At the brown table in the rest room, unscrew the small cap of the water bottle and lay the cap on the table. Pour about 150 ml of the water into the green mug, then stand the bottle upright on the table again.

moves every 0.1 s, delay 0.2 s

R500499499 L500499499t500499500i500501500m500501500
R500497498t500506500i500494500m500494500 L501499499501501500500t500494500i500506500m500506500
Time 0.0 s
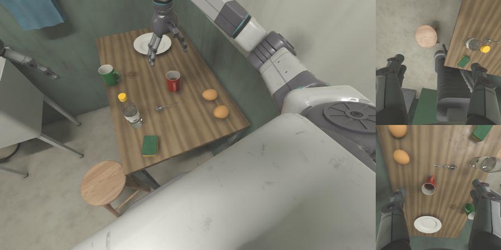C560 R486593381500600500416500446126t500425646i512574647m488574647e567570351 L397574319500600500584500554126t500575645i512426647m488426647e372529229 E468558

R499495497t500512500i500489500m500489500e497494502 L502499499502502500500t500488500i500512500m500512500
R497491496t500511500i500489500m500489500e498489503 L504500498505503500500t500488500i500512500m500512500
R495487495t500510499i500490499m500490499e497485504 L505501498507505499500t500497501i500502501m500502501
R493482493t500507500i500489500m500489500e495482504 L506503498510508499500t500489502i500508502m500508502
R491478492t500506500i500489500m500489500e493481504 L507503499513510499500t500501499i500502499m500502499
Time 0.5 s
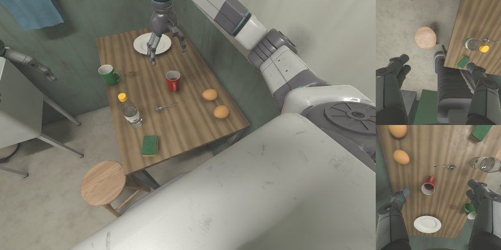C560 R485591380500600500416500446109t500436646i512562647m488562647e567567352 L398574319500600505586498551108t500563646i512438647m488438647e371530226 E468558

R489475491t500505500i500488500m500488500e491479504 L508503499515511499500t500500499i500501499m500501499
R489475490t500506500i500489500m500489500e489478504 L509504498515511499500t500502499i500498499m500498499
R488473490t500507500i500489500m500489500e488475504 L509505499515512498500t500487501i500509501m500509501
R488475489t500508500i500488500m500488500e487476503 L509504499516512498500t500499500i500501500m500501500
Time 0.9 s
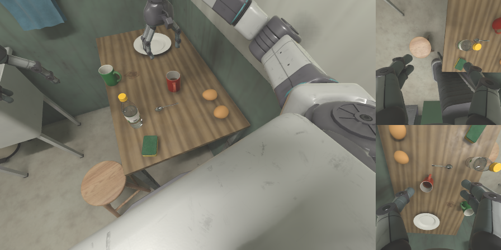C560 R481582378500600500416500446088t500444646i512549647m488549647e564558354 L401576320503597522592489537105t500562646i512440647m488440647e368534218 E468558

R487476489t500509500i500490500m500490500e486477502 L509505499516512499500t500494500i500505500m500505500
R486475489t500509500i500495500m500495500e486477501 L510504499516512499500t500506499i500496499m500496499
R485477488t500509500i500496500m500496500e486478500 L510505500515512498500t500504499
R485478487500501500500t500509500e487478499 L509505500516512498500i500496499m500496499
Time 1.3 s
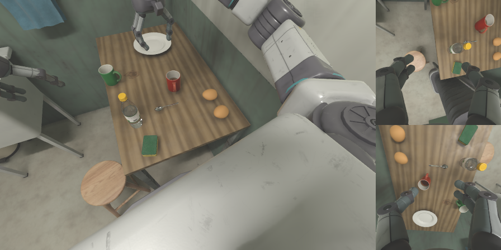C560 R476572374500600500416500446066t500453646i512537647m488537647e560548354 L405578321510590542597481518095t500556647i512444647m488444647e366539208 E468558

R484479487t500502499i500497499m500497499e487477498 L509504500516512499500
R484481487t500511498i500490498m500490498e484480498 L509505499516512499500
R483482486t500501500i500499500m500499500e484479497 L509505500516512499500
R482484485t500510499i500495500m500495500e484481496 L509506500515512498500
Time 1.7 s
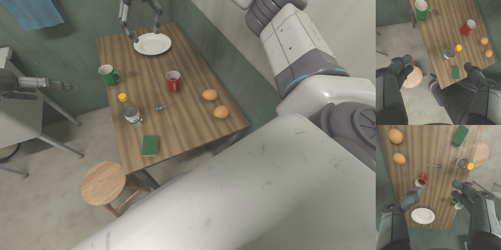C560 R469564369500600500415500447055t500461645i512533646m488533646e554539354 L409580322520579558598478496103t500561646i512440646m488440646e365546199 E468558

R481483485t500499501i500505501m500505501e483478495 L509502501515512498500
R482488484e485480494 L510507500515512499500
R481489484500501501500e483481494 L510506500516512499500
R479491483e481483493 L510506500516512498500
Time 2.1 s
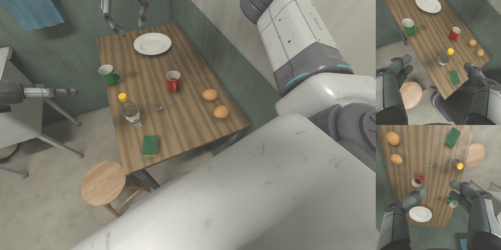C560 R461558363501600500415500447046t500468645i512531646m488531646e548530352 L413583322533564569595480475104t500561646i512440646m488440646e365552192 E468558

R478490483e481482492 L509502502516512498500
R479496483e481485492 L510507501515512499500
R480495484e481484491 L510505501515512499500
R480496484e480487491 L510505501516512499500
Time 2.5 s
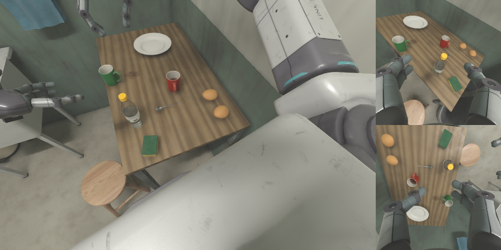C560 R452554356500600500415500447051t500465646i512534647m488534647e541523349 L416585323546547575588486455104t500561646i512440646m488440646e366559188 E468558

R483497485e481494493 L509505502514510499500
R485498487e483497494 L508504502512508499500
R490498491 L506502501509506500500e506524503
R494499494 L505501500506504500500e505520502
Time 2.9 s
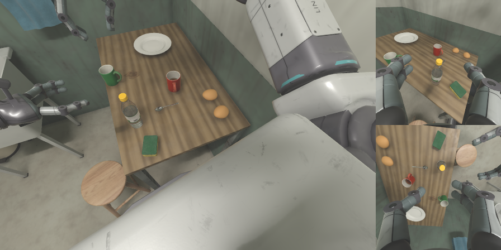C560 R444553350500600500415500447052t500465646i512534647m488534647e534519346 L420587324558532575580495440104t500561646i512440646m488440646e368569188 E468558

R498499496500501500500 L504500500504503500500
hold
hold
R502498500
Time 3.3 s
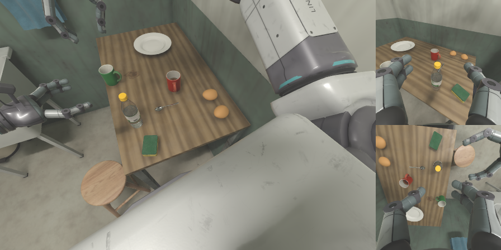C560 R441553347500600500415500448052t500465646i512534647m488534647e532519345 L421588324563525574576500435104t500561646i512440646m488440646e370574188 E468558

hold
hold
L502498499
R504498499 L503497499
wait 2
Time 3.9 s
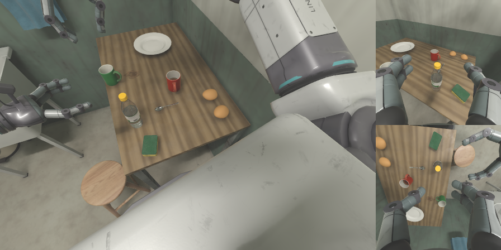C560 R441553348500600500414500448052t500465646i512534647m488534647e532519345 L421587324563525574576500435104t500561646i512440646m488440646e370574188 E468558

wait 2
L502500500
R502504500e498507501 L502504500e502512502
R502510500e497514503 L502510500e503523502
R502518500e497522504 L502517500499500500500e503532503
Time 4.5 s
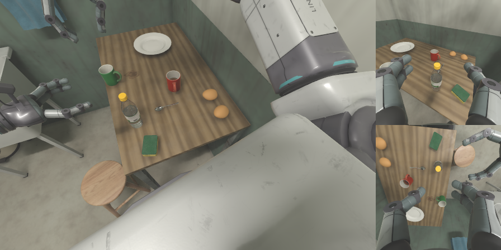C560 R441553347500600500414500448052t500465646i512534647m488534647e532519345 L422588324563525574576500435104t500561646i512440646m488440646e370576188 E468558

R501521501e497525505 L501521500e502534503
R501526501e497529506 L501526500e503537502
R501524500e498527506 L501525500e503535502
R502522499e498525506 L501521500e502531502
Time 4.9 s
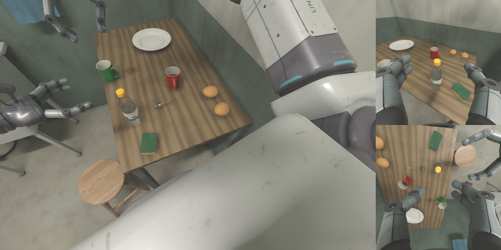C561 R442554346500600500414500448052t500465646i512534647m488534647e533522345 L423589322563526573576499435104t500561646i512440646m488440646e372582186 E468558

R502518499500500500500e498522505 L502517499500500500500e500527502
R502518499e497523505 L502518499e499526503
R502520500e497525506 L502521499e499529503
R502522500e497527507 L501522500e499530503
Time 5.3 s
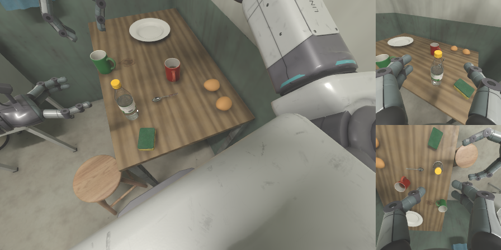C562 R444554343500600500414500448052t500465646i512534647m488534647e535522345 L425589320563526573576499435104t500561646i512440646m488440646e374584184 E468558

R501522500e497527508 L501521500e500531503
R501520500e497526507 L501520500e500529503
R502521499e497526508 L502521499e500529503
R503520499e497525508 L502520499500500500500e499528503
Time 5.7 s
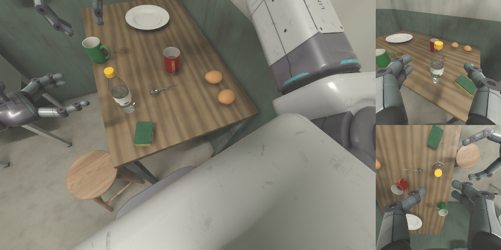C564 R447553340500600500414500449052t500465646i512534647m488534647e537522344 L427588316563526573576499435104t500561646i512440646m488440646e377585181 E468558

R502518499e497525508 L502519499e499527503
R502518499e496525508 L502518500e498527504
R502520500e496526508 L502519500e499529504
R502519500e496526509 L501519499e499530504
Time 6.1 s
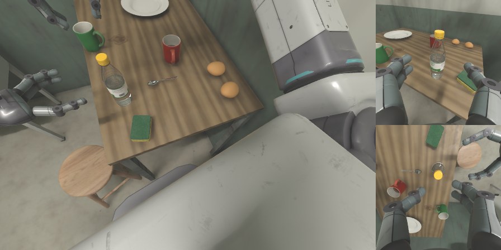C566 R450552335500600500414500449052t500465646i512534647m488534647e540521342 L431586311563526573576499435104t500561646i512440646m488440646e379585177 E468558

R502519499e496527509 L502519499e499531503
R502515498e495525508 L502515499e499530504
R502511498e495522507 L502511499e498528505
R502503497e496514505 L502504498501500500500e500521504
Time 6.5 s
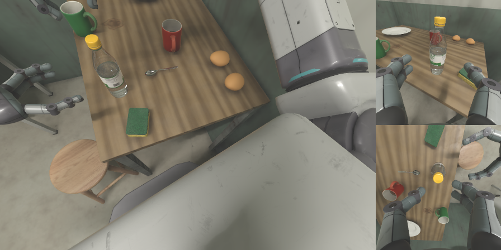C567 R454549330500600500414500449052t500465646i512534647m488534647e543520340 L434583306564526573575499434104t500561646i512440646m488440646e381585173 E468558

R503499498 L502499498501500501500e502512503
hold
L502499499
hold
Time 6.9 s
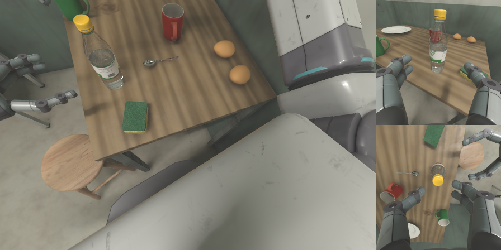C568 R456544327500600500414500450052t500465646i512534647m488534647e544518339 L436579304564526573575500434104t500561646i512440646m488440646e383586171 E468558

L500501501
E506493
E527471
E555439
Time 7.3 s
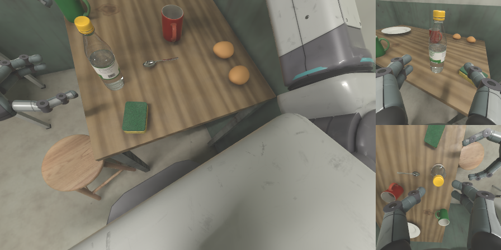C568 R456545327500600500414500450052t500465646i512534647m488534647e543519339 L436580304564526573575500434104t500561646i512440646m488440646e382586171 E468558

E580413
E588404
E575418
E548448
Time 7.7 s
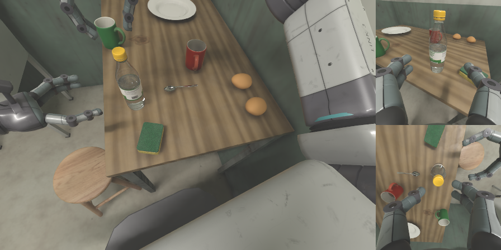C557 R478549331500600500405500469052t500465646i512534647m488534647e566523324 L453583313577526558560500420104t500561646i512440646m488440646e373590194 E481544

hold
hold
hold
hold
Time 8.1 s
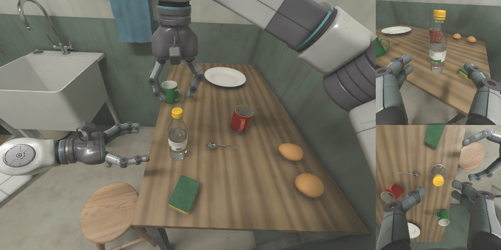C544 R499553332500600500401500488052t500465646i512534647m488534647e584527307 L471588318587526541543500410104t500561646i512440646m488440646e369594218 E493531

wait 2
R501500499 L505501501
R501501499e500497499 L509503502
R501503499e503494497 L516506505
R502504498e503496498 L523509508
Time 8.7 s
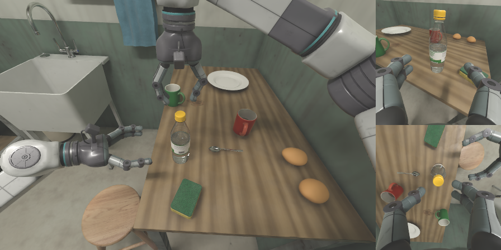C544 R499554332500600500401500489052t500465646i512534647m488534647e584527307 L473589319588526541542500409104t500561646i512440646m488440646e370596220 E493531

R502507498e503499499 L528513510
R502506499e504498498 L529513511t500496500i500503500m500503500
R502506499501500501500e502496499 L530514511t500494500i500509500m500509500
R502506498e503498499 L530513511i500506500m500506500
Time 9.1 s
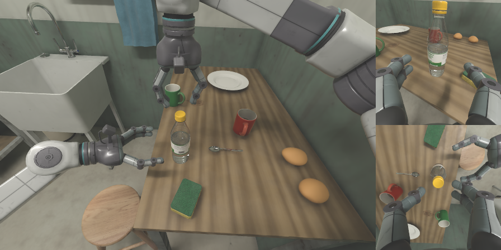C544 R500556331500600500401500489052t500465646i512534647m488534647e586525306 L482593323588526541542500409104t500561646i512440646m488440646e375601228 E493531

R502506498e502496499 L528511510i500506500m500506500
R502506499e501496500 L524509508i500505500m500505500
R501506499 L519505507t500499500
R501505499 L515502505t500498500
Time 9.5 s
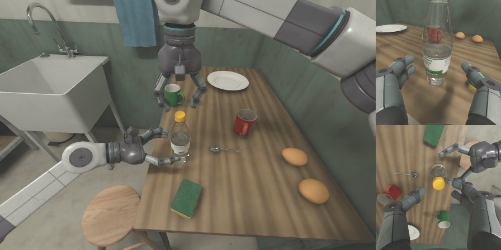C544 R500560331500600500401500489052t500465646i512534647m488534647e588523305 L493599328588526541542500409091t500555646i512447646m488447646e382606237 E493531

R501504499 L511500504t500496500
L507500502t500499500i500501500m500501500
R501500498 Lt500495500i500504500m500504500
Lt500498500i500500501m500500501
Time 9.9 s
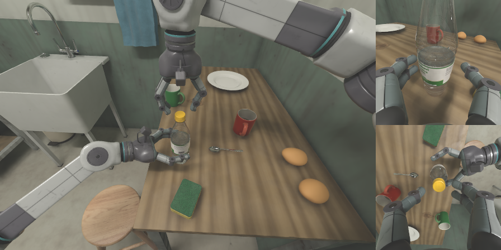C544 R500562331500600500401500489052t500465646i512534647m488534647e588524305 L499600331588526541542500409085t500553646i512451646m488451646e385607241 E493531

Lt500498500i500499500m500499500
hold
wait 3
R500499499 L500499499
hold
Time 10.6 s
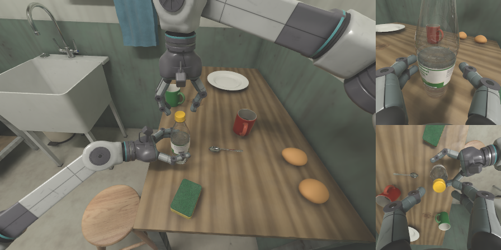C544 R500562331500600500401500489052t500465646i512534647m488534647e588524305 L499601331588526541542500409083t500550646i512451646m488451646e385607241 E493531

hold
L500498499
hold
R501500499 Lt500495500i500505500m500505500
R501502499
R500505499 Li500506500m500506500
R500509500 Lt500498500i500505500m500505500
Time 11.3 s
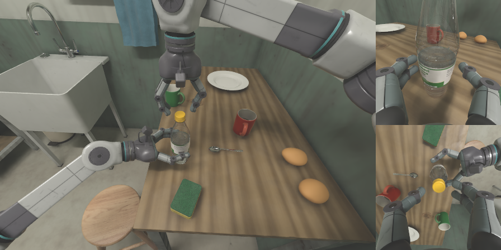C544 R500563331500600500401500489052t500465646i512534647m488534647e588524305 L499601331588526541542500409077t500547646i512454646m488454646e385607240 E493531

R500510500500500499500t500505500i500495500m500495500 Li500505500m500505500
R501507500t500506499 Lt500498500i500505500m500505500
R500503499t500502500i500498500m500498500 Lt500497500i500505500m500505500
R501501499t500504499i500497499m500497499 Lt500495500i500505500m500505500
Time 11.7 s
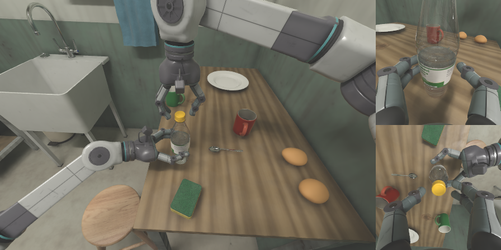C544 R500566332500600500401501489045t500469646i512531647m488531647e588526306 L499601331588526541542500409069t500545646i512459646m488459646e385607240 E493531

Rt500500501i500499500m500499500 Lt500495500i500505500m500505500
R501499499t500502500i500497500m500497500 Lt500495500i500505500m500505500
Rt500505500i500496500m500496500 Lt500495500i500505500m500505500
Ri500495500m500495500 Li500503500m500503500
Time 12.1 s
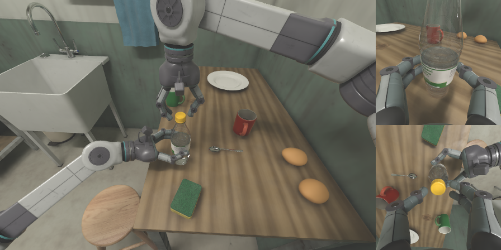C544 R500567332500600500401501489042t500470646i512529646m488529646e588526306 L499601331588526541542500409060t500541646i512464646m488464646e385607240 E493531

Rt500505500i500495500m500495500 Lt500488498i500508499m500508499
Rt500505500i500495500m500495500 Lt500479495i500515497m500515497
Rt500505500i500495500m500495500 Lt500477495i500517497m500517497
Rt500499500i500495500m500495500 Lt500477495i500519496m500519496
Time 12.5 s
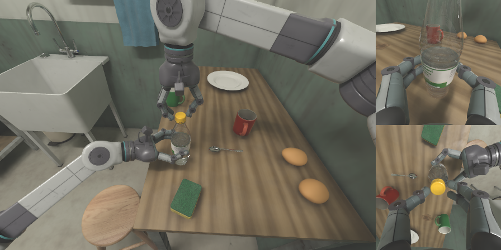C544 R500567332500600500401501489029t500477646i512523646m488523646e588526306 L499601331588526541542500409056t500538645i512465646m488465646e385607240 E493531

Rt500498500i500501500m500495500
Ri500501500m500495500
Rm500495500
Rm500495500
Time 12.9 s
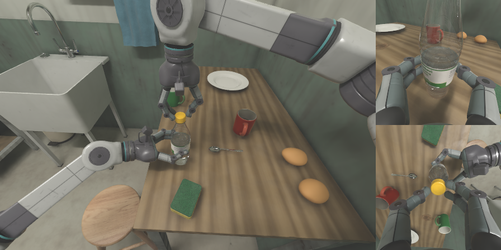C544 R500567332500600500401501489028t500475646i512522647m488517647e588526306 L499601331588526541542500409055t500537645i512466646m488466646e385607240 E493531

Rt500503499i500498499m500498499
Rt500509497i500493498m500495498
Rt500511497i500492498m500494497
Rm500493497
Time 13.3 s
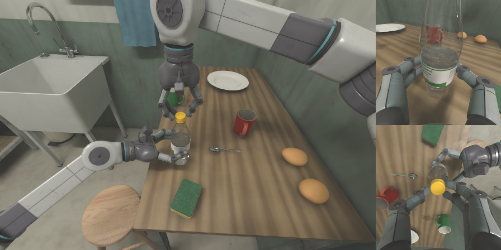C544 R500567332500600500401501489024t500477645i512520646m488516646e588526306 L499601331588526541542500409055t500537645i512466646m488466646e385607240 E493531

Rt500511497i500492498m500491497
Rt500513495i500490497m500490496
Rt500514495i500489497m500489496
hold
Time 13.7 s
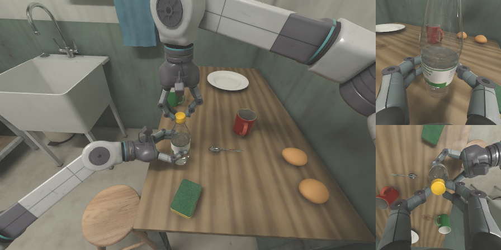C544 R500567332500600500401501489022t500478645i512520646m488515646e588526306 L499601331588526541542500409055t500537645i512466646m488466646e385607240 E493531

R501498499500498500500
R500498499500489500500
R500499498500478500500
R500498498500463500500
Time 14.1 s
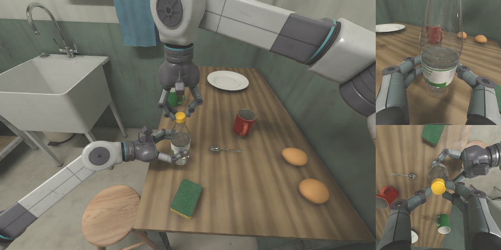C544 R500567332501600500402501483022t500479645i512520646m488514646e588526306 L499601331588526541542500409055t500537645i512466646m488466646e385607240 E493531

R500498498500452500500t500516494i500486495m500489496
R499498498499446500500t500518493i500485494m500488495
R499498497499445500500t500519493i500484494m500487495
R500498497500445500500t500520492i500483494m500486495
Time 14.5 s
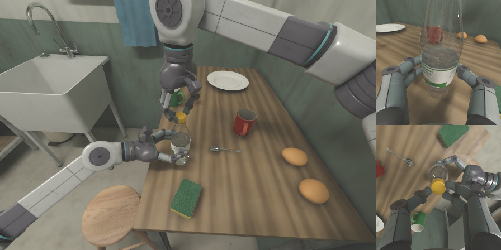C544 R499567331500600500437500422021t500479645i512520646m488514646e587529307 L499601331588526541542500409055t500538645i512466646m488466646e385607240 E493531

R500498497500445500500m500487495
R500499497500444500500
R501498497500446500500
R501498497500445500500e500496499
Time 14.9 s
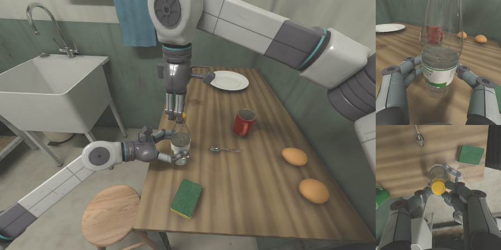C544 R499567331501600500500500400020t500479645i512520646m488513646e587531308 L499601331588526541542500409055t500538645i512466646m488466646e385607240 E493531

R502499497500445500500e502491497
R502498497500444500500
R502498498499444500500
R502499498499444500500
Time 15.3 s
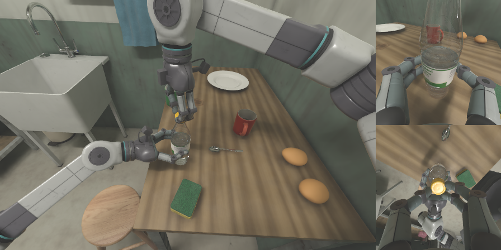C544 R499567330501600500570500429020t500479645i512520646m488513646e587530307 L499601331588526541542500409055t500538645i512466646m488466646e385607241 E493531

R503499499500446500500e500503501
R503498498500445500500e502494498
R503498499500445500500
R502499500500445500500
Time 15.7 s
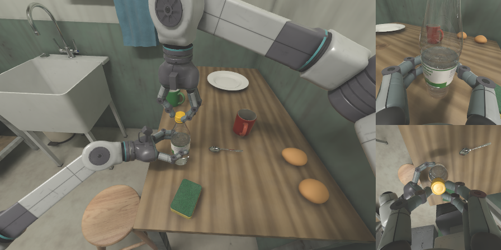C544 R500566330501600500600499508020t500479645i512520646m488513646e588530307 L499600331588526541542500409055t500538645i512466646m488466646e385607240 E493531

R502499500500444500500e498505502
R502499500500445500500
R502498500500444500500e501498499
R502499500500446500500e501494498
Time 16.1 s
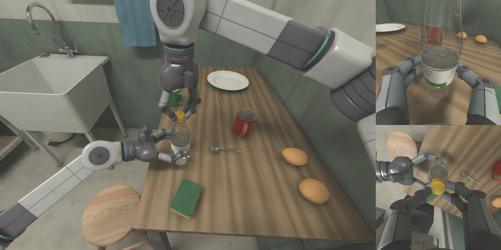C544 R500567330501600501565499576020t500479645i512520646m488513646e588531307 L499601331588526541542500409055t500538645i512466646m488466646e385607241 E493531

R501498501500445500500
R501499501499446500500
R500499501500446500500
R500499500500444500500
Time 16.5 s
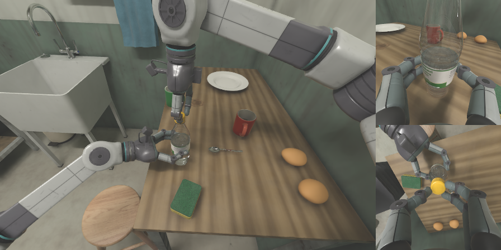C544 R501567331500600500503500600020t500479645i512520646m488513646e589531307 L499601331588526541542500409055t500538645i512466646m488466646e385608241 E493531

R500499500500447499500e496503502
R500499500500454499500
R500499500500463500500
R500499499500480500500
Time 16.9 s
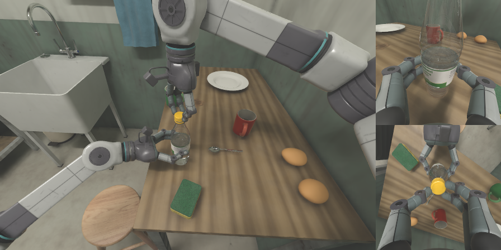C544 R500566331501600501429500571020t500479645i512520646m488513646e588532308 L499601331588526541542500409055t500538645i512466646m488466646e385607240 E493531

Rt500513495i500486495m500492497
R500498499500499500500t500513496m500493498
R501499499i500487496
R501499499i500487495
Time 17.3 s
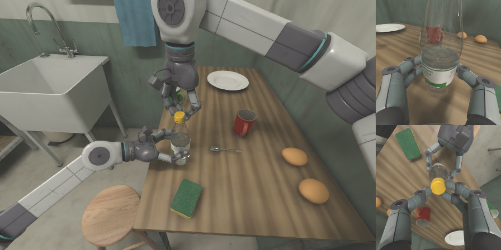C544 R500566331501600500422500562021t500479645i512520646m488514646e587533308 L499601331588526541542500409055t500538645i512466646m488466646e385607240 E493531

Rm500492497
R500497499
R500496499
R501495498
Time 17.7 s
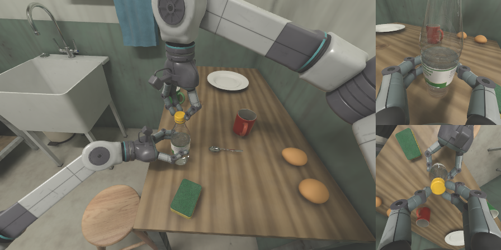C544 R500566331501600500422500562021t500479645i512520646m488514646e587533308 L499601331588526541542500409055t500538645i512466646m488466646e385607240 E493531

R501495498
hold
hold
hold
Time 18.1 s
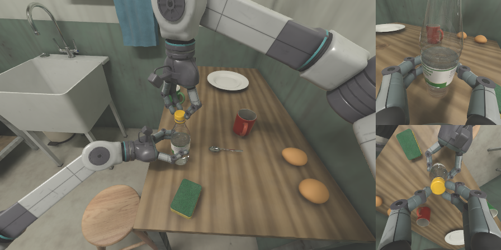C544 R500565331501600500422500562021t500479645i512520646m488514646e587532308 L499601331588526541542500409055t500538645i512466646m488466646e385607240 E493531

R501496499
R501493500
R503490503500501500500
R507489508500504500500
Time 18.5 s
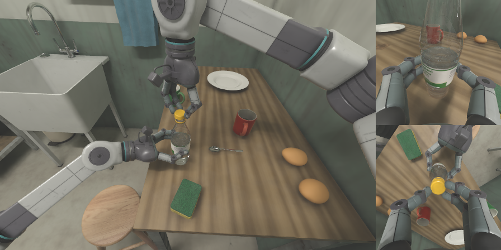C544 R500564331501600500422500562021t500479645i512520646m488514646e587531308 L499601331588526541542500409055t500538645i512466646m488466646e385607240 E493531

R513490517500507501500
R519493525500510501500
R524502531500512500500
R526511535501513500500
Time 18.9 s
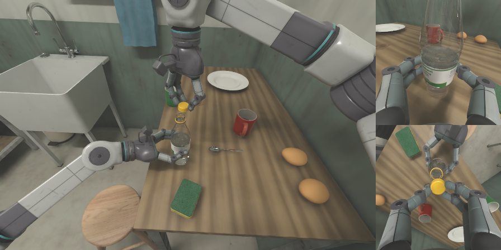C544 R506560340500600500429500570021t500479645i512520646m488514646e589531307 L499601331588526541542500409055t500538645i512466646m488466646e385607241 E493531

R526521535501513500500
R524526532500511500500
R522532530500510500500
R522535530501509500500
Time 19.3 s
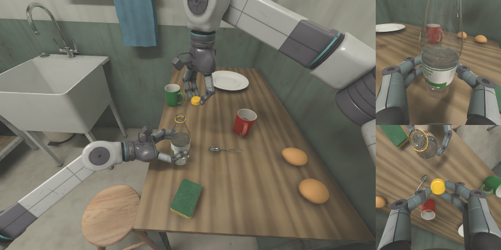C544 R516570355500600500442500582021t500479645i512520646m488514646e593535307 L499601331588526541542500409055t500538645i512466646m488466646e385607240 E493531

R521535529501509500500
R521534529500509500500
R521535528500509500500
R519536526500508500500
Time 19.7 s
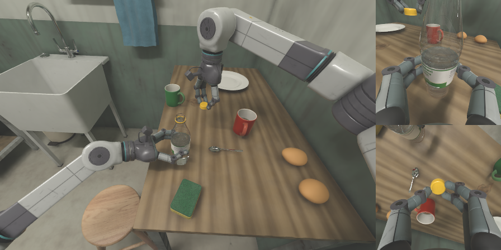C544 R523583366500600500452500588021t500479645i512520646m488514646e595541307 L499601331588526541542500409055t500538645i512466646m488466646e385607240 E493531

R516536521501508500500
R512536515501507500500e497513502
R507536509501506500500
R503536504501505500500
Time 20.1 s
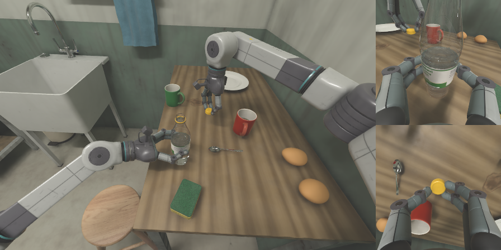C544 R530601376500600500463500593021t500479645i512520646m488514646e595548308 L499601331588526541542500409055t500538645i512466646m488466646e385607240 E493531

R501533500500505500500
R501527499500504500500
R500519499
R500512498501502500500
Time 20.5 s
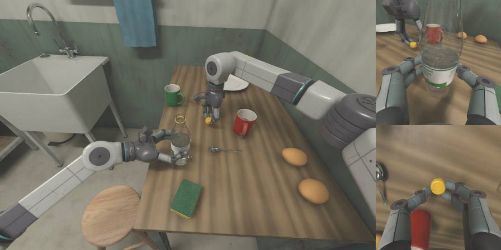C544 R530613377500600500469500595021t500479645i512520646m488514646e595553308 L499601331588526541542500409055t500538645i512466646m488466646e385607240 E493531

R500505499
hold
Rm500493498
hold
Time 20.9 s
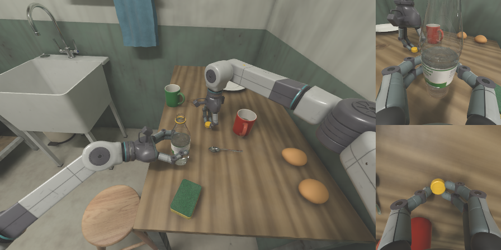C544 R530617377500600501471499596021t500479645i512520646m488514646e595555308 L499601331588526541542500409055t500538645i512466646m488466646e385607240 E493531

hold
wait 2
R500497498
hold
R500498499
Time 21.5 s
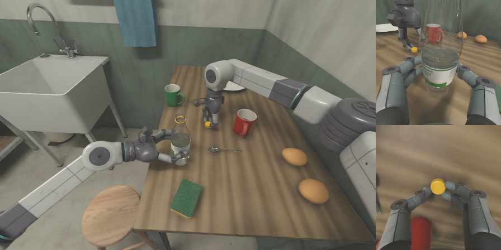C544 R530617377500600501471499596021t500479645i512520646m488514646e595555308 L499601331588526541542500409055t500538645i512466646m488466646e385608240 E493531

hold
hold
R500499499
R500501499
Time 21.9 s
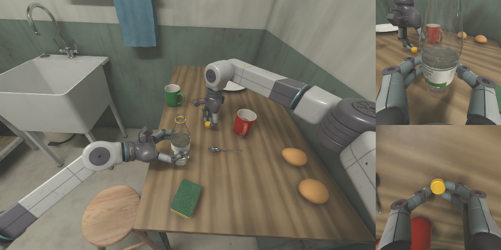C544 R530617377500600501471499596021t500479645i512520646m488514646e595555308 L499601331588526541542500409055t500538645i512466646m488466646e385608240 E493531

R500503498
R500504498
R501504499
R501503499
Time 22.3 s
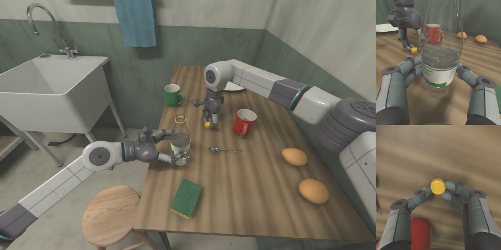C544 R530618377500600501471499596021t500479645i512520646m488514646e595555308 L499601331588526541542500409055t500538645i512466646m488466646e385608240 E493531

R500498499t500516494i500485495m500492497
Ri500484494m500491496
hold
Rm500491497
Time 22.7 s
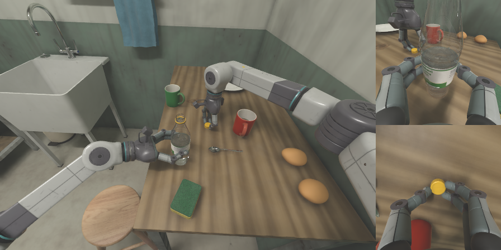C544 R530618377500600501470499596021t500479645i512520646m488514646e595555309 L499601331588526541542500409055t500538645i512466646m488466646e385608241 E493531

Rm500492497
hold
Rt500513496i500488496m500494498
Rt500504499i500496499m500498500 L500495499
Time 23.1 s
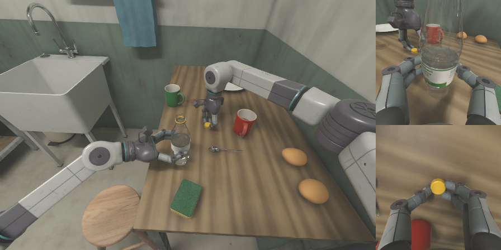C544 R530618377500600501471499596021t500479645i512520646m488513646e595555308 L499601331588526541542500409055t500538645i512466646m488466646e385608240 E493531

R501499499t500499500i500501500m500501500 L500491499
Rt500499500i500501500m500501500 L500484499
R501498498t500498500i500502500m500502500 L500479499
R500494498t500498500i500502500m500502500 L501475503498500499500
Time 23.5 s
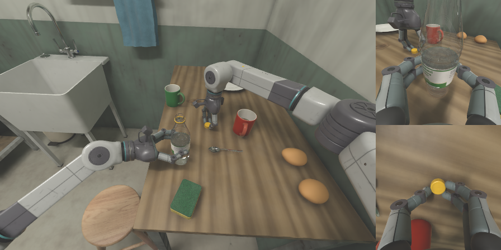C544 R530618377500600501471499596024t500477645i512521646m488515647e595555308 L499599331588526541542500409055t500538645i512466646m488466646e385606241 E493531

R500488499t500494500i500506500m500507500 L501476509496500498500
R500479499t500492500i500509500m500514500 L501480518494500497500
R500470499t500494500i500506500 L501486527491500496500
R500459499t500497500 L502493537488500495500
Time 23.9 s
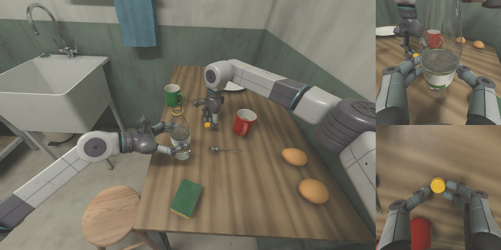C544 R530615377500600501471500596032t500473646i512525646m488519647e595554308 L499591334588526540542496409055t500538645i512466646m488466646e386604247 E493531

R500452498 L502499544485500494500
R500445498 L502502548484500493500
R500445499499500500500 L502502548484499492500
R500449499 L502502546484499492500
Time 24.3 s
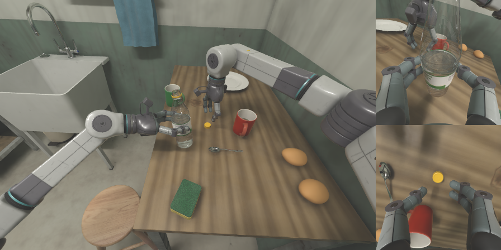C544 R530599377500600501470499596044t500469646i512530646m488530647e595546308 L499589350590526535541476412055t500538645i512466646m488466646e396604259 E493531

R500455498 L501503544483499492500
R500468498 L501502539483499493500
R500479498 L501502536483499493500
R500489498 L501502531484500493500
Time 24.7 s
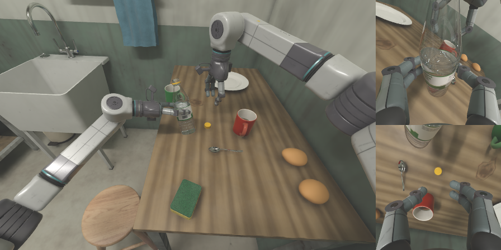C544 R530579377500600500471500596044t500469646i512530646m488530647e592538308 L500591369593522529536451421055t500538645i512466646m488466646e408601270 E493531

L500504526484500493500
L499505520483499493500
L499506515483499493500
L498505509484499493500
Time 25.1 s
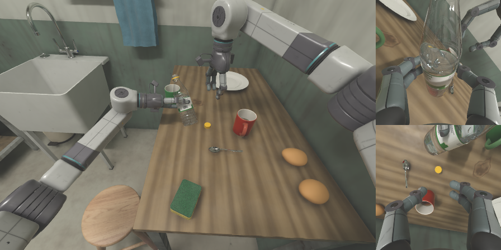C544 R530575377500600500471500596044t500469646i512530646m488530647e591537307 L500593382595518524530430435055t500537645i512466646m488466646e419596278 E493531

L498505505485499493500
L498504503485500494500
L498503501486500494500
L499500500487500494500
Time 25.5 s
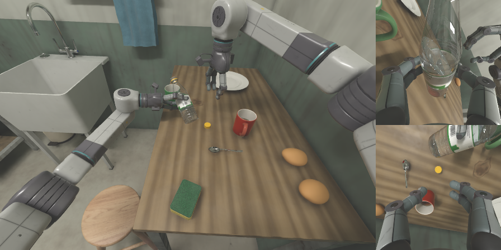C544 R530575377500600500471500596044t500469646i512530646m488530647e591537307 L499597386597513521522415453055t500537645i512466646m488466646e424594281 E493531

L499501499488499495500
L500498498490500496500
L499499498492500496500
L500498498495500497500
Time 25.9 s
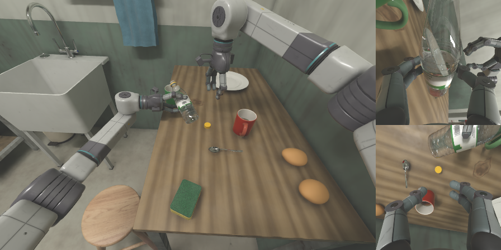C544 R530576377500600500471500596044t500469646i512530646m488530647e591537307 L499598387598509519514406471055t500537645i512466646m488466646e427594282 E493531

L500498498497500498500t500477494
L500497498498500499500
hold
hold
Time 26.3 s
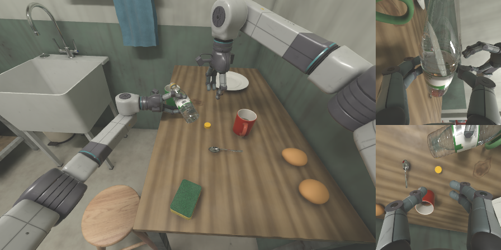C544 R530576377500600500471500596044t500469646i512530646m488530647e591537307 L499598387598507518511404476055t500537645i512466646m488466646e428594282 E493531

hold
hold
hold
hold
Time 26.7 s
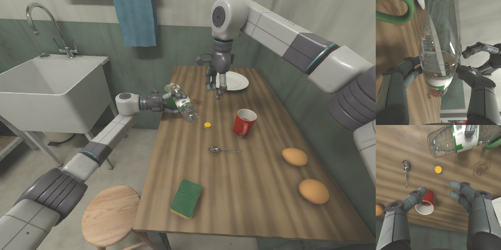C544 R530576377500600500471500596044t500469646i512530646m488530647e591537307 L499598387598507518511404476055t500537645i512465646m488465646e428594282 E493531

L499497496
hold
hold
hold
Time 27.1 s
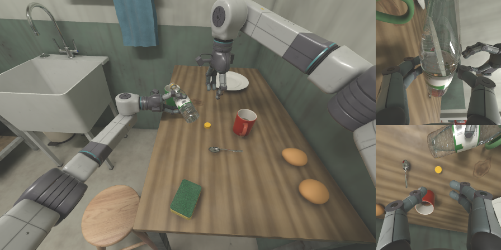C544 R530576377500600500471500596044t500469646i512530646m488530647e591537307 L499598386598507518511404476055t500537645i512465646m488465646e427595281 E493531

hold
hold
hold
hold
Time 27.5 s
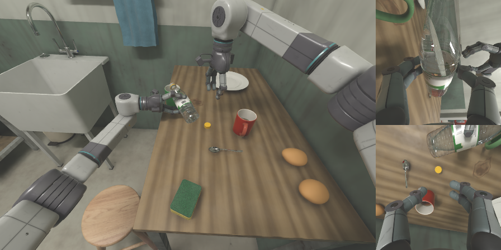C544 R530576377500600500471500596044t500469646i512530646m488530647e591537307 L499598386598507518511404476055t500537645i512465646m488465646e427594281 E493531

hold
hold
hold
hold
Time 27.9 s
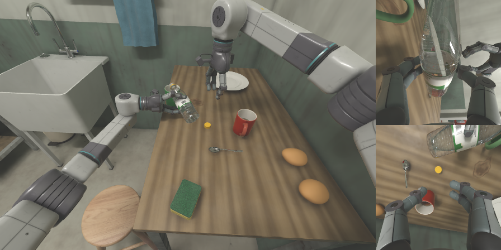C544 R530576377500600500471500596044t500469646i512530646m488530647e591537307 L499598386598507518511404476055t500537645i512465646m488465646e427595281 E493531

hold
L499497498
hold
hold
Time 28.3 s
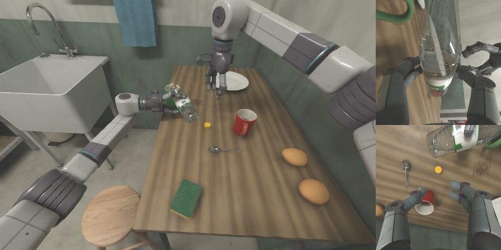C544 R530576377500600500471500596044t500469646i512530646m488530647e591537307 L499598386598507518511404476055t500537645i512465646m488465646e427594281 E493531

hold
hold
hold
hold
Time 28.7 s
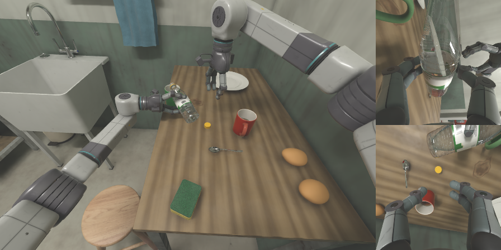C544 R530576377500600500471500596044t500469646i512530646m488530647e591537307 L498598386598507518511404476055t500537645i512465646m488465646e427594281 E493531

hold
L502497501
L504496504499499501500
L505496506499499502500
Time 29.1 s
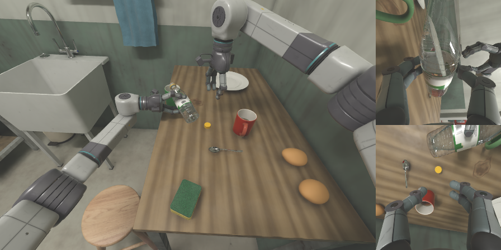C544 R530576377500600500471500596044t500469646i512530646m488530647e591537307 L498598386598507518511404476055t500537645i512465646m488465646e428594282 E493531

L504496505499499502500
L503496503498499500500
L501496499497500499500
L499495497496500498500
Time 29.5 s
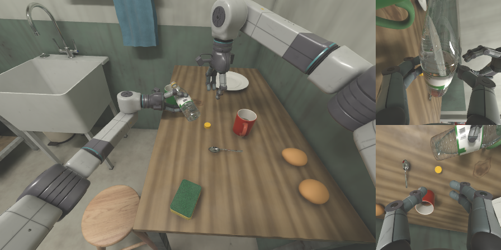C544 R530576377500600500471500596044t500469646i512530646m488530647e591537307 L500597390598509519513404477055t500537645i512465646m488465646e431591284 E493531

L499493497495500497500
L500494497495500497500
L500494497495500497500
L500494497496500497500
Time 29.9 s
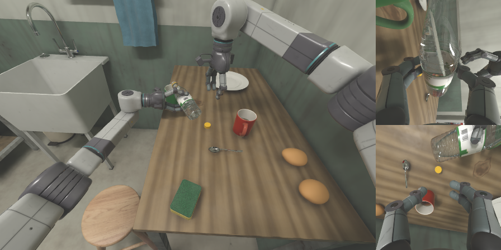C544 R530576377500600500471500596044t500469646i512530646m488530647e591537307 L501596390598507519510402484055t500537645i512465646m488465646e431591284 E493531

L500495497497500498500
L500495497497500498500
L499495497497500498500
L499495497497500498500
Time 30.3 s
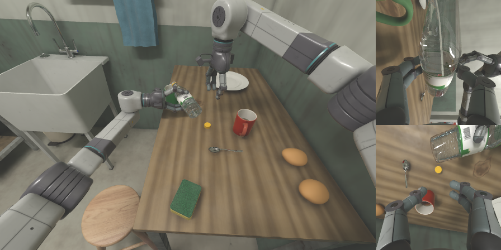C544 R530576377500600500471500596044t500469646i512530646m488530647e591537307 L501595390598505518507401489055t500537645i512465646m488465646e432591284 E493531

hold
L500496497499500499500
L500496497
L500496497499500500500
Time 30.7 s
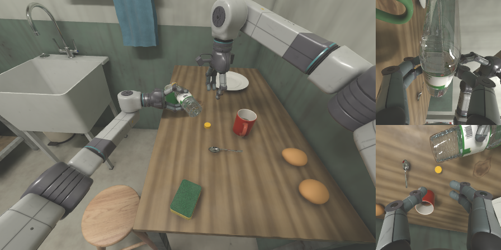C544 R530576377500600500471500596044t500469646i512530646m488530647e591537307 L501594390598503518505400491055t500537645i512465646m488465646e432591284 E493531

hold
hold
L499497497499500499500
hold
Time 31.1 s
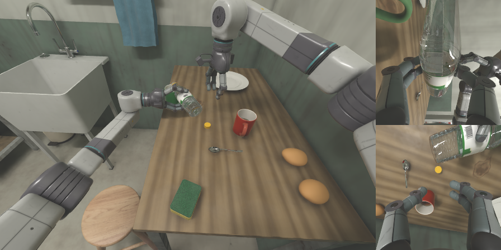C544 R530576377500600500471500596044t500469646i512530646m488530647e591537307 L501594389598503518505400492055t500537645i512465646m488465646e431591284 E493531

hold
L500497498
hold
hold
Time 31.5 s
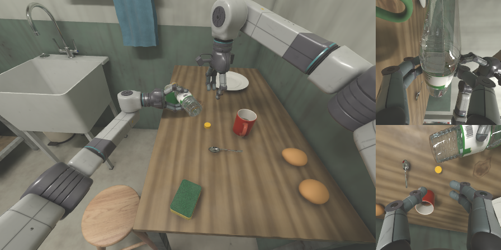C544 R530576377500600500471500596044t500469646i512530646m488530647e591537307 L501594389598503518504400493055t500537645i512465646m488465646e432591284 E493531

L500496497499499499500
hold
hold
hold
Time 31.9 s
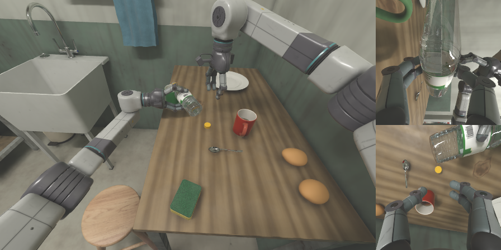C544 R530576377500600500471500596044t500469646i512530646m488530647e591537307 L501593389598502519503400494055t500537645i512465646m488465646e431591284 E493531

L499497497499501500500
hold
hold
L500497498
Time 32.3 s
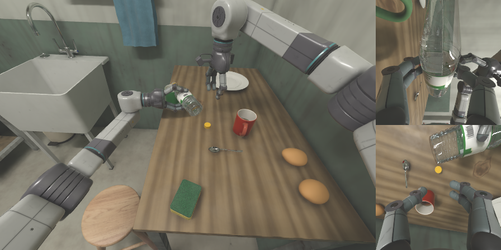C544 R530576377500600500471500596044t500469646i512530646m488530647e591537307 L501593389598502518503400495055t500537645i512465646m488465646e431591284 E493531

hold
L500496497499499499500
L499497497
hold
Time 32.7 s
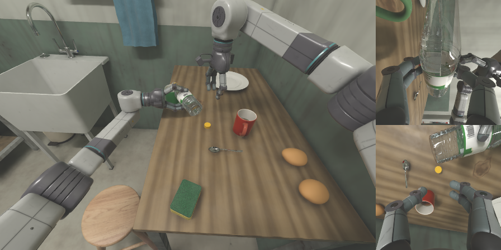C544 R530576377500600500471500596044t500469646i512530646m488530647e591537307 L501593389598502518503400496055t500537645i512465646m488465646e431591284 E493531

L499497498
hold
L500496497
L500496497499500499500
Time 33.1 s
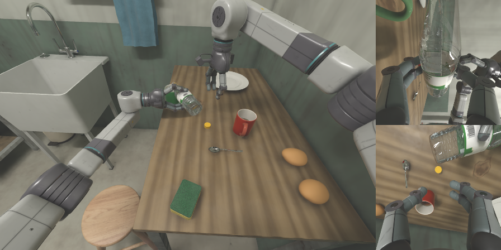C544 R530576377500600500471500596044t500469646i512530646m488530647e591537307 L501593390598502519502400496055t500537645i512465646m488465646e431591284 E493531

hold
hold
hold
hold
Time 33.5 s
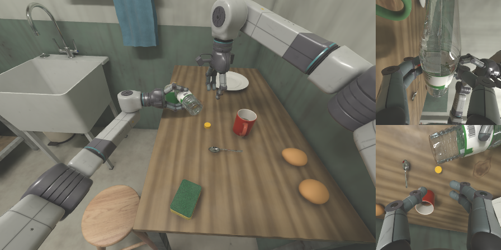C544 R530576377500600500471500596044t500469646i512530646m488530647e591537307 L501593389598501519502400497055t500537645i512465646m488465646e431591284 E493531

L499497497499500500500
hold
L499497498
hold
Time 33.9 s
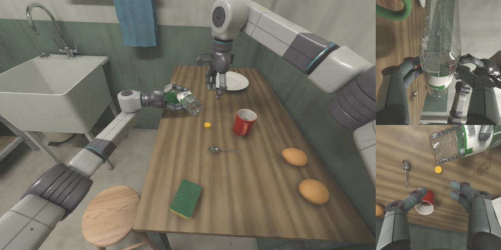C544 R530576377500600500471500596044t500469646i512530646m488530647e591537307 L501592389598501519502400498055t500537645i512465646m488465646e431591284 E493531

L500496498499500499500
hold
hold
hold
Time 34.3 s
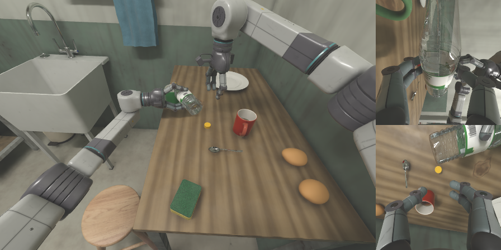C544 R530576377500600500471500596044t500469646i512530646m488530647e591537307 L501592390598501519501400499055t500537645i512465646m488465646e431591284 E493531

L499497497
hold
hold
L500497498499500499500
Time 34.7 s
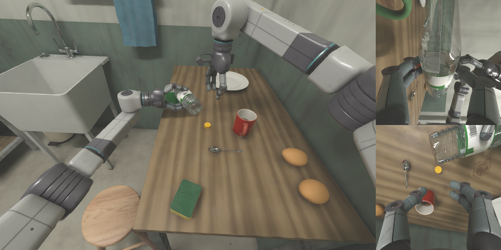C544 R530576377500600500471500596044t500469646i512530646m488530647e591537307 L501592389598501519501400499055t500537645i512465646m488465646e431591284 E493531

hold
hold
hold
hold
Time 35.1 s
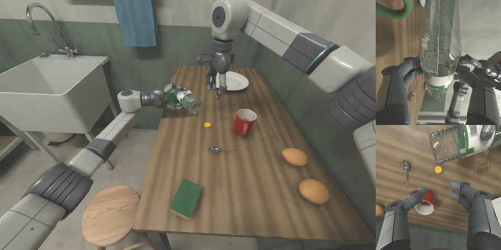C544 R530576377500600500471500596044t500469646i512530646m488530647e591537307 L501592390598500519500400500055t500537645i512465646m488465646e432591284 E493531

hold
hold
hold
hold
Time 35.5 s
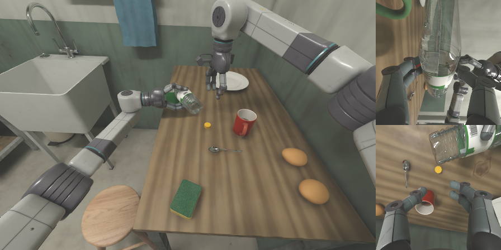C544 R530576377500600500471500596044t500469646i512530646m488530647e591537307 L501592390598500519500400500055t500537645i512465646m488465646e432591284 E493531

hold
hold
hold
hold
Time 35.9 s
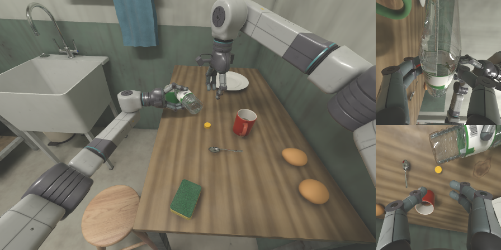C544 R530576377500600500471500596044t500469646i512530646m488530647e591537307 L501592390598500519500400500055t500537645i512465646m488465646e432591284 E493531

hold
hold
hold
hold
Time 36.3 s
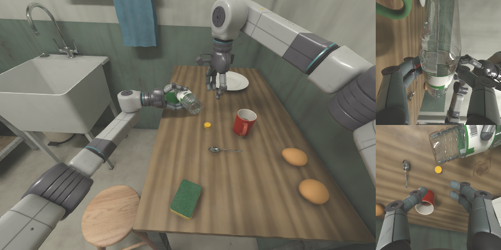C544 R530576377500600500471500596044t500469646i512530646m488530647e591537307 L501592390598500519500400500055t500537645i512465646m488465646e432591284 E493531

hold
hold
hold
L499497497
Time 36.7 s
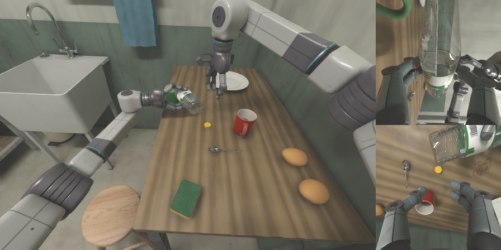C544 R530576377500600500471500596044t500469646i512530646m488530647e591537307 L501592390598500519500400500055t500537645i512465646m488465646e432591284 E493531

hold
hold
L500499498501500501500
L500500498503500502500
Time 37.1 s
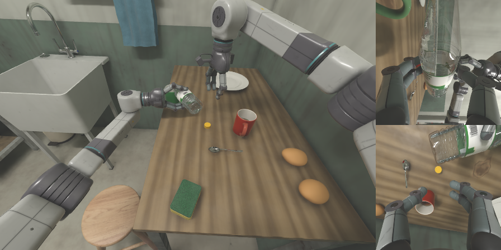C544 R530576377500600500471500596044t500469646i512530646m488530647e591537307 L501592389598500519500400500055t500537645i512465646m488465646e431591284 E493531

L499502497506500503500
L499504497508500504500
L499505498511500506500
L499505499513500507500
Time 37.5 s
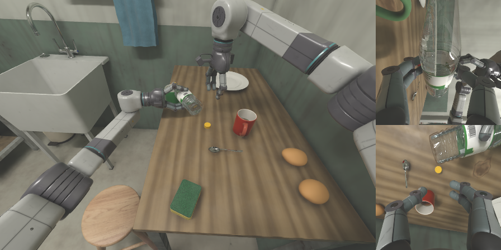C544 R530576377500600500471500596044t500469646i512530646m488530647e591537307 L501593390598502519503400494055t500537645i512465646m488465646e431591284 E493531

L499504498514500508500
L500502497514500508500
L500498497515500509500
L500495496516500509500
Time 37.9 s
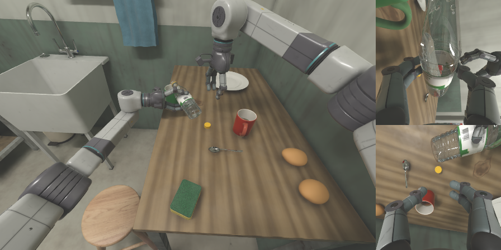C544 R530576377500600500471500596044t500469646i512530646m488530647e591537307 L501596390597510520516405474055t500537645i512465646m488465646e429591284 E493531

L500492495516500509500
L501490493516500509500
L502488491516500509500
L502487488517501508500
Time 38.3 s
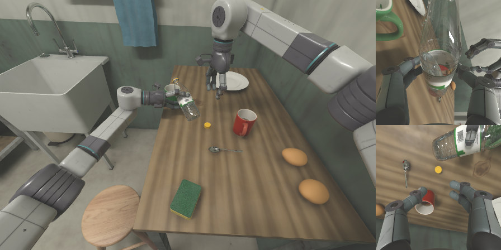C544 R530576377500600500471500596044t500469646i512530646m488530647e591537307 L501595389595519523528416453055t500537645i512465646m488465646e424591283 E493531

L501488483517501508500
L500490477517501507500
L498492470517501507500
L497494465517501507500
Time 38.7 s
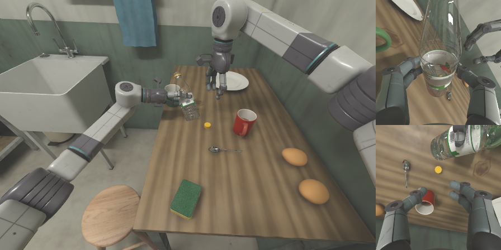C544 R530576377500600500471500596044t500469646i512530646m488530647e591537307 L502591384593524527536432437055t500537645i512465646m488465646e416594278 E493531

L497494461517502507500
L497493456517502507500
L496492453516502507500
L495491448516503508500
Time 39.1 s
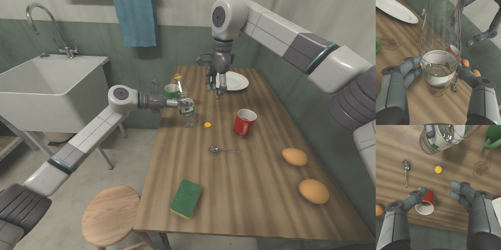C544 R530576377500600500471500596044t500469646i512530646m488530647e591537308 L501590370591527532541454422055t500537645i512465646m488465646e404599269 E493531

L495491446515503509500
L496491445515503509500
L497494450514503509500
L497498454513503508500
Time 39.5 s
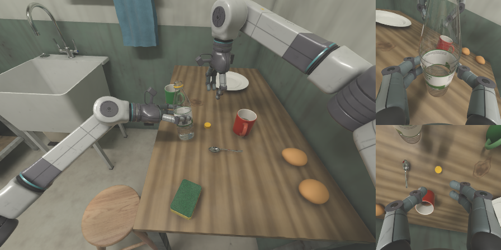C544 R530576377500600500471500596044t500469646i512530646m488530647e591537308 L500587349588531536544478413055t500537645i512465646m488465646e390598258 E493531

L498505466510502506500
L499512476507501504500
L500517486
L500517494
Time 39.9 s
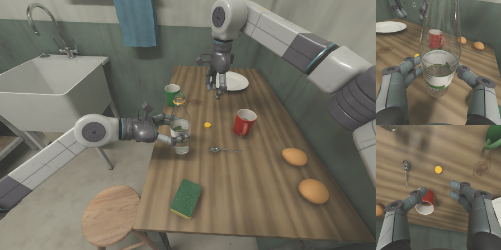C544 R530576377500600500471500596044t500469646i512530646m488530647e591537308 L499588333585534539543498410055t500537645i512465646m488466646e382597249 E493531

L500514499500501500500
L500509500
L500503499
hold
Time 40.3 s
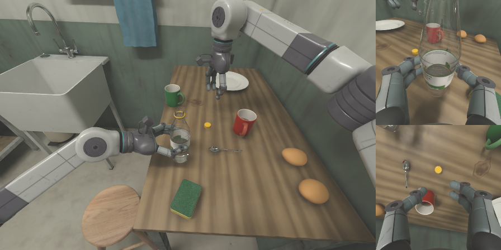C544 R530576377500600500471500596044t500469646i512530646m488530647e591537308 L499595331585534539542500409055t500537645i512465646m488466646e382599246 E493531

hold
hold
hold
hold
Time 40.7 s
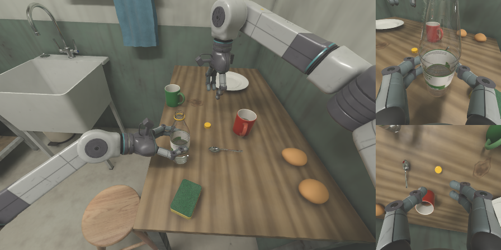C544 R530576377500600500471500596044t500469646i512530646m488530647e591537308 L499596331586534539542500409055t500537645i512465646m488466646e382600246 E493531

hold
L501498500
hold
L501499500
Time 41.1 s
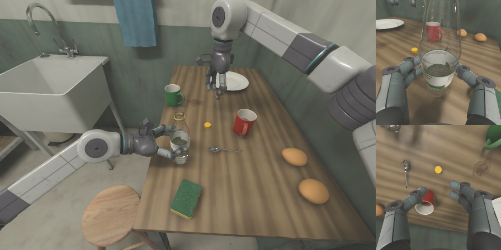C544 R530576377500600500471500596044t500469646i512530646m488530647e591537308 L499596331586534539542500409055t500537645i512465646m488466646e382600246 E493531

hold
hold
hold
L500500498
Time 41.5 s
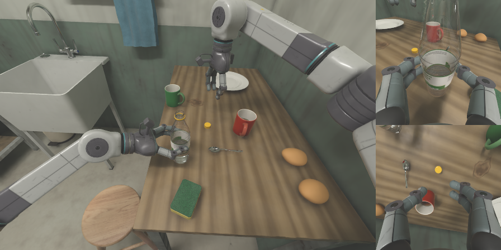C544 R530576377500600500471500596044t500469646i512530646m488530647e591537308 L499596331586534539542500409055t500537645i512465646m488466646e382600246 E493531

L500502498
L500503499
L500503499
L501503499
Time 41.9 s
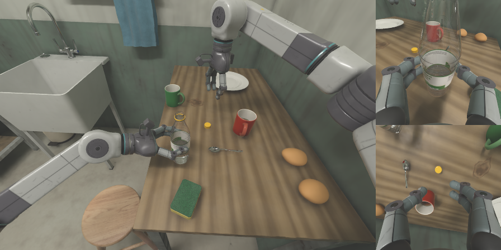C544 R530576377500600500471500596044t500469646i512530646m488530647e591537308 L499597331586534539542500409055t500537645i512465646m488466646e382600246 E493531

L501503499
L500502499
L500498499
hold
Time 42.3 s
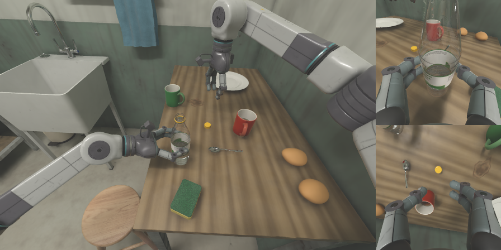C544 R530576377500600500471500596044t500469646i512530646m488530647e591537308 L499599331586534539542500409055t500537645i512466646m488466646e382601245 E493531

hold
hold
hold
hold
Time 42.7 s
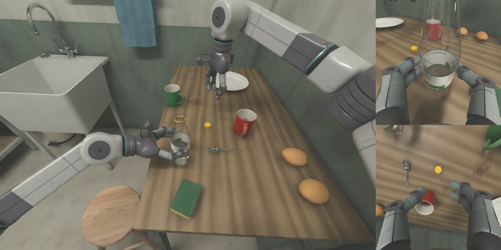C544 R530576377500600500471500596044t500469646i512530646m488530647e591537308 L499599331586534539542500409055t500537645i512465646m488466646e382601246 E493531

hold
hold
Lt500478495m500518496
Lt500489499i500509499m500509499
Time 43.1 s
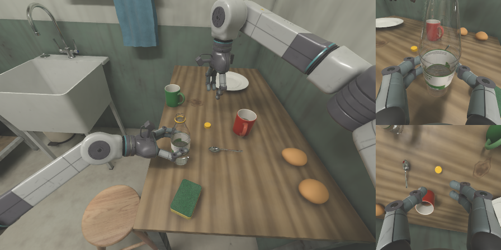C544 R530576377500600500471500596044t500469646i512530646m488530647e591537308 L499599331586534539542500409055t500537645i512465646m488466646e382601246 E493531

Lt500501500i500500501m500500501
Li500499500m500499500
Lt500501500i500498500m500498500
L500499499t500501499i500498499m500498499
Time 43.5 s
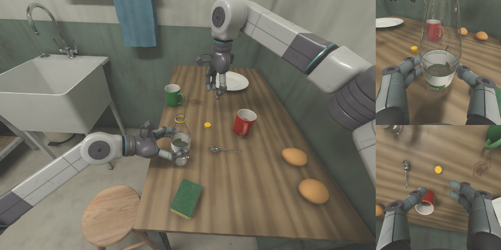C544 R530576377500600500471500596044t500469646i512530646m488530647e591537308 L499599331586534539542500409058t500539645i512464647m488464647e382601246 E493531

Lt500502500i500497500m500497500
Lt500509500i500491500m500491500
Lt500512500i500488500m500488500
Lt500509500
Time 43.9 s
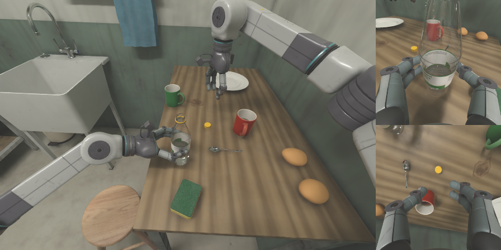C544 R530576377500600500471500596044t500469646i512530646m488530647e591537308 L499599331586534539542500409063t500541645i512462647m488461647e382601246 E493531

Lt500504500
hold
Lt500499500i500500499m500500499
L498498498t500504500i500495500m500495500
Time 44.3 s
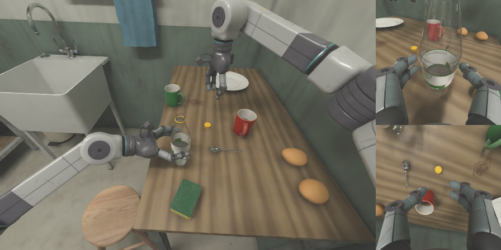C544 R530576377500600500471500596044t500469646i512530646m488530647e591537308 L499599331586534539542500409083t500551645i512451647m488451647e382601246 E493531

L495498496t500510500i500489500m500489500
L489497493
L482495491
L475491488
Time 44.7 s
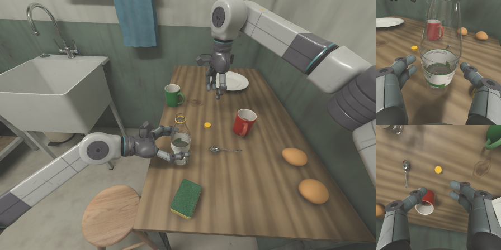C544 R530576377500600500471500596044t500469646i512530646m488530647e591537308 L497599330585534539542500409099t500559645i512442647m488442647e381600244 E493531

L469487485
L469483484
L470480486
L476482489
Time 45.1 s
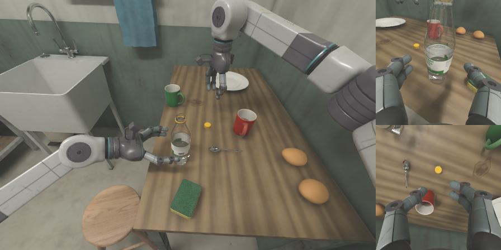C544 R530576377500600500471500596044t500469646i512530646m488530647e591537308 L487595325585534539542500409104t500561645i512440647m488440647e373596234 E493531

L484487492
L492492495
hold
hold
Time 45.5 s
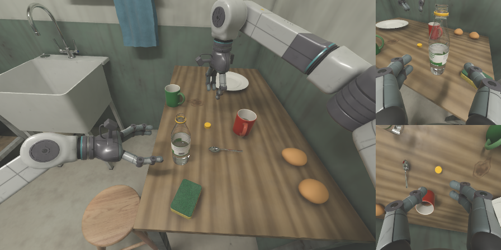C544 R530576377500600500471500596044t500469646i512530646m488530647e591537308 L478589321585534539542500409104t500561645i512440647m488440647e369591228 E493531

L501498499
hold
hold
hold
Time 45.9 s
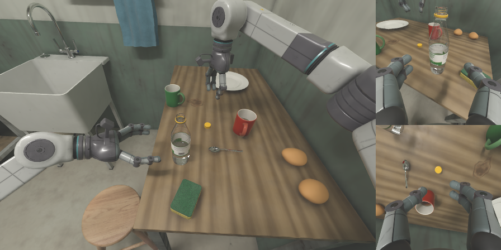C544 R530576377500600500471500596044t500469646i512530646m488530647e591537308 L478589321586534539542500409104t500561645i512440647m488440647e369591228 E493531

hold
hold
hold
hold
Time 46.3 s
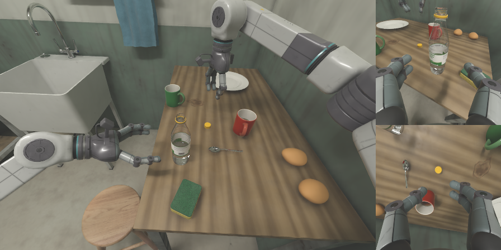C544 R530576377500600500471500596044t500469646i512530646m488530647e591537308 L478589321586534539542500409104t500561645i512440647m488440647e369591228 E493531

hold
hold
hold
hold
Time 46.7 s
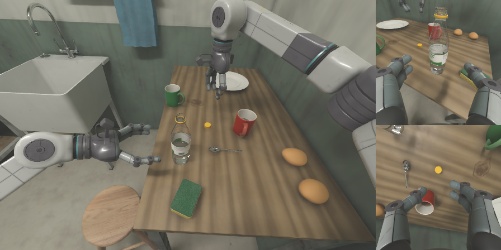C544 R530576377500600500471500596044t500469646i512530646m488530647e591537308 L478589321586534539542500409104t500561645i512440647m488440647e369591228 E493531

hold
hold
hold
hold
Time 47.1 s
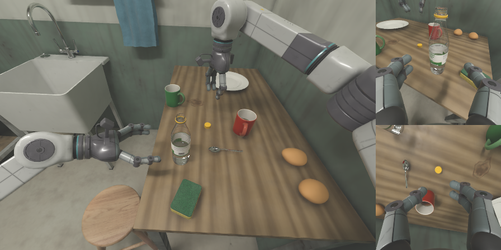C544 R530576377500600500471500596044t500469646i512530646m488530647e591537308 L478589321586534539542500409104t500561645i512440647m488440647e369591228 E493531

done
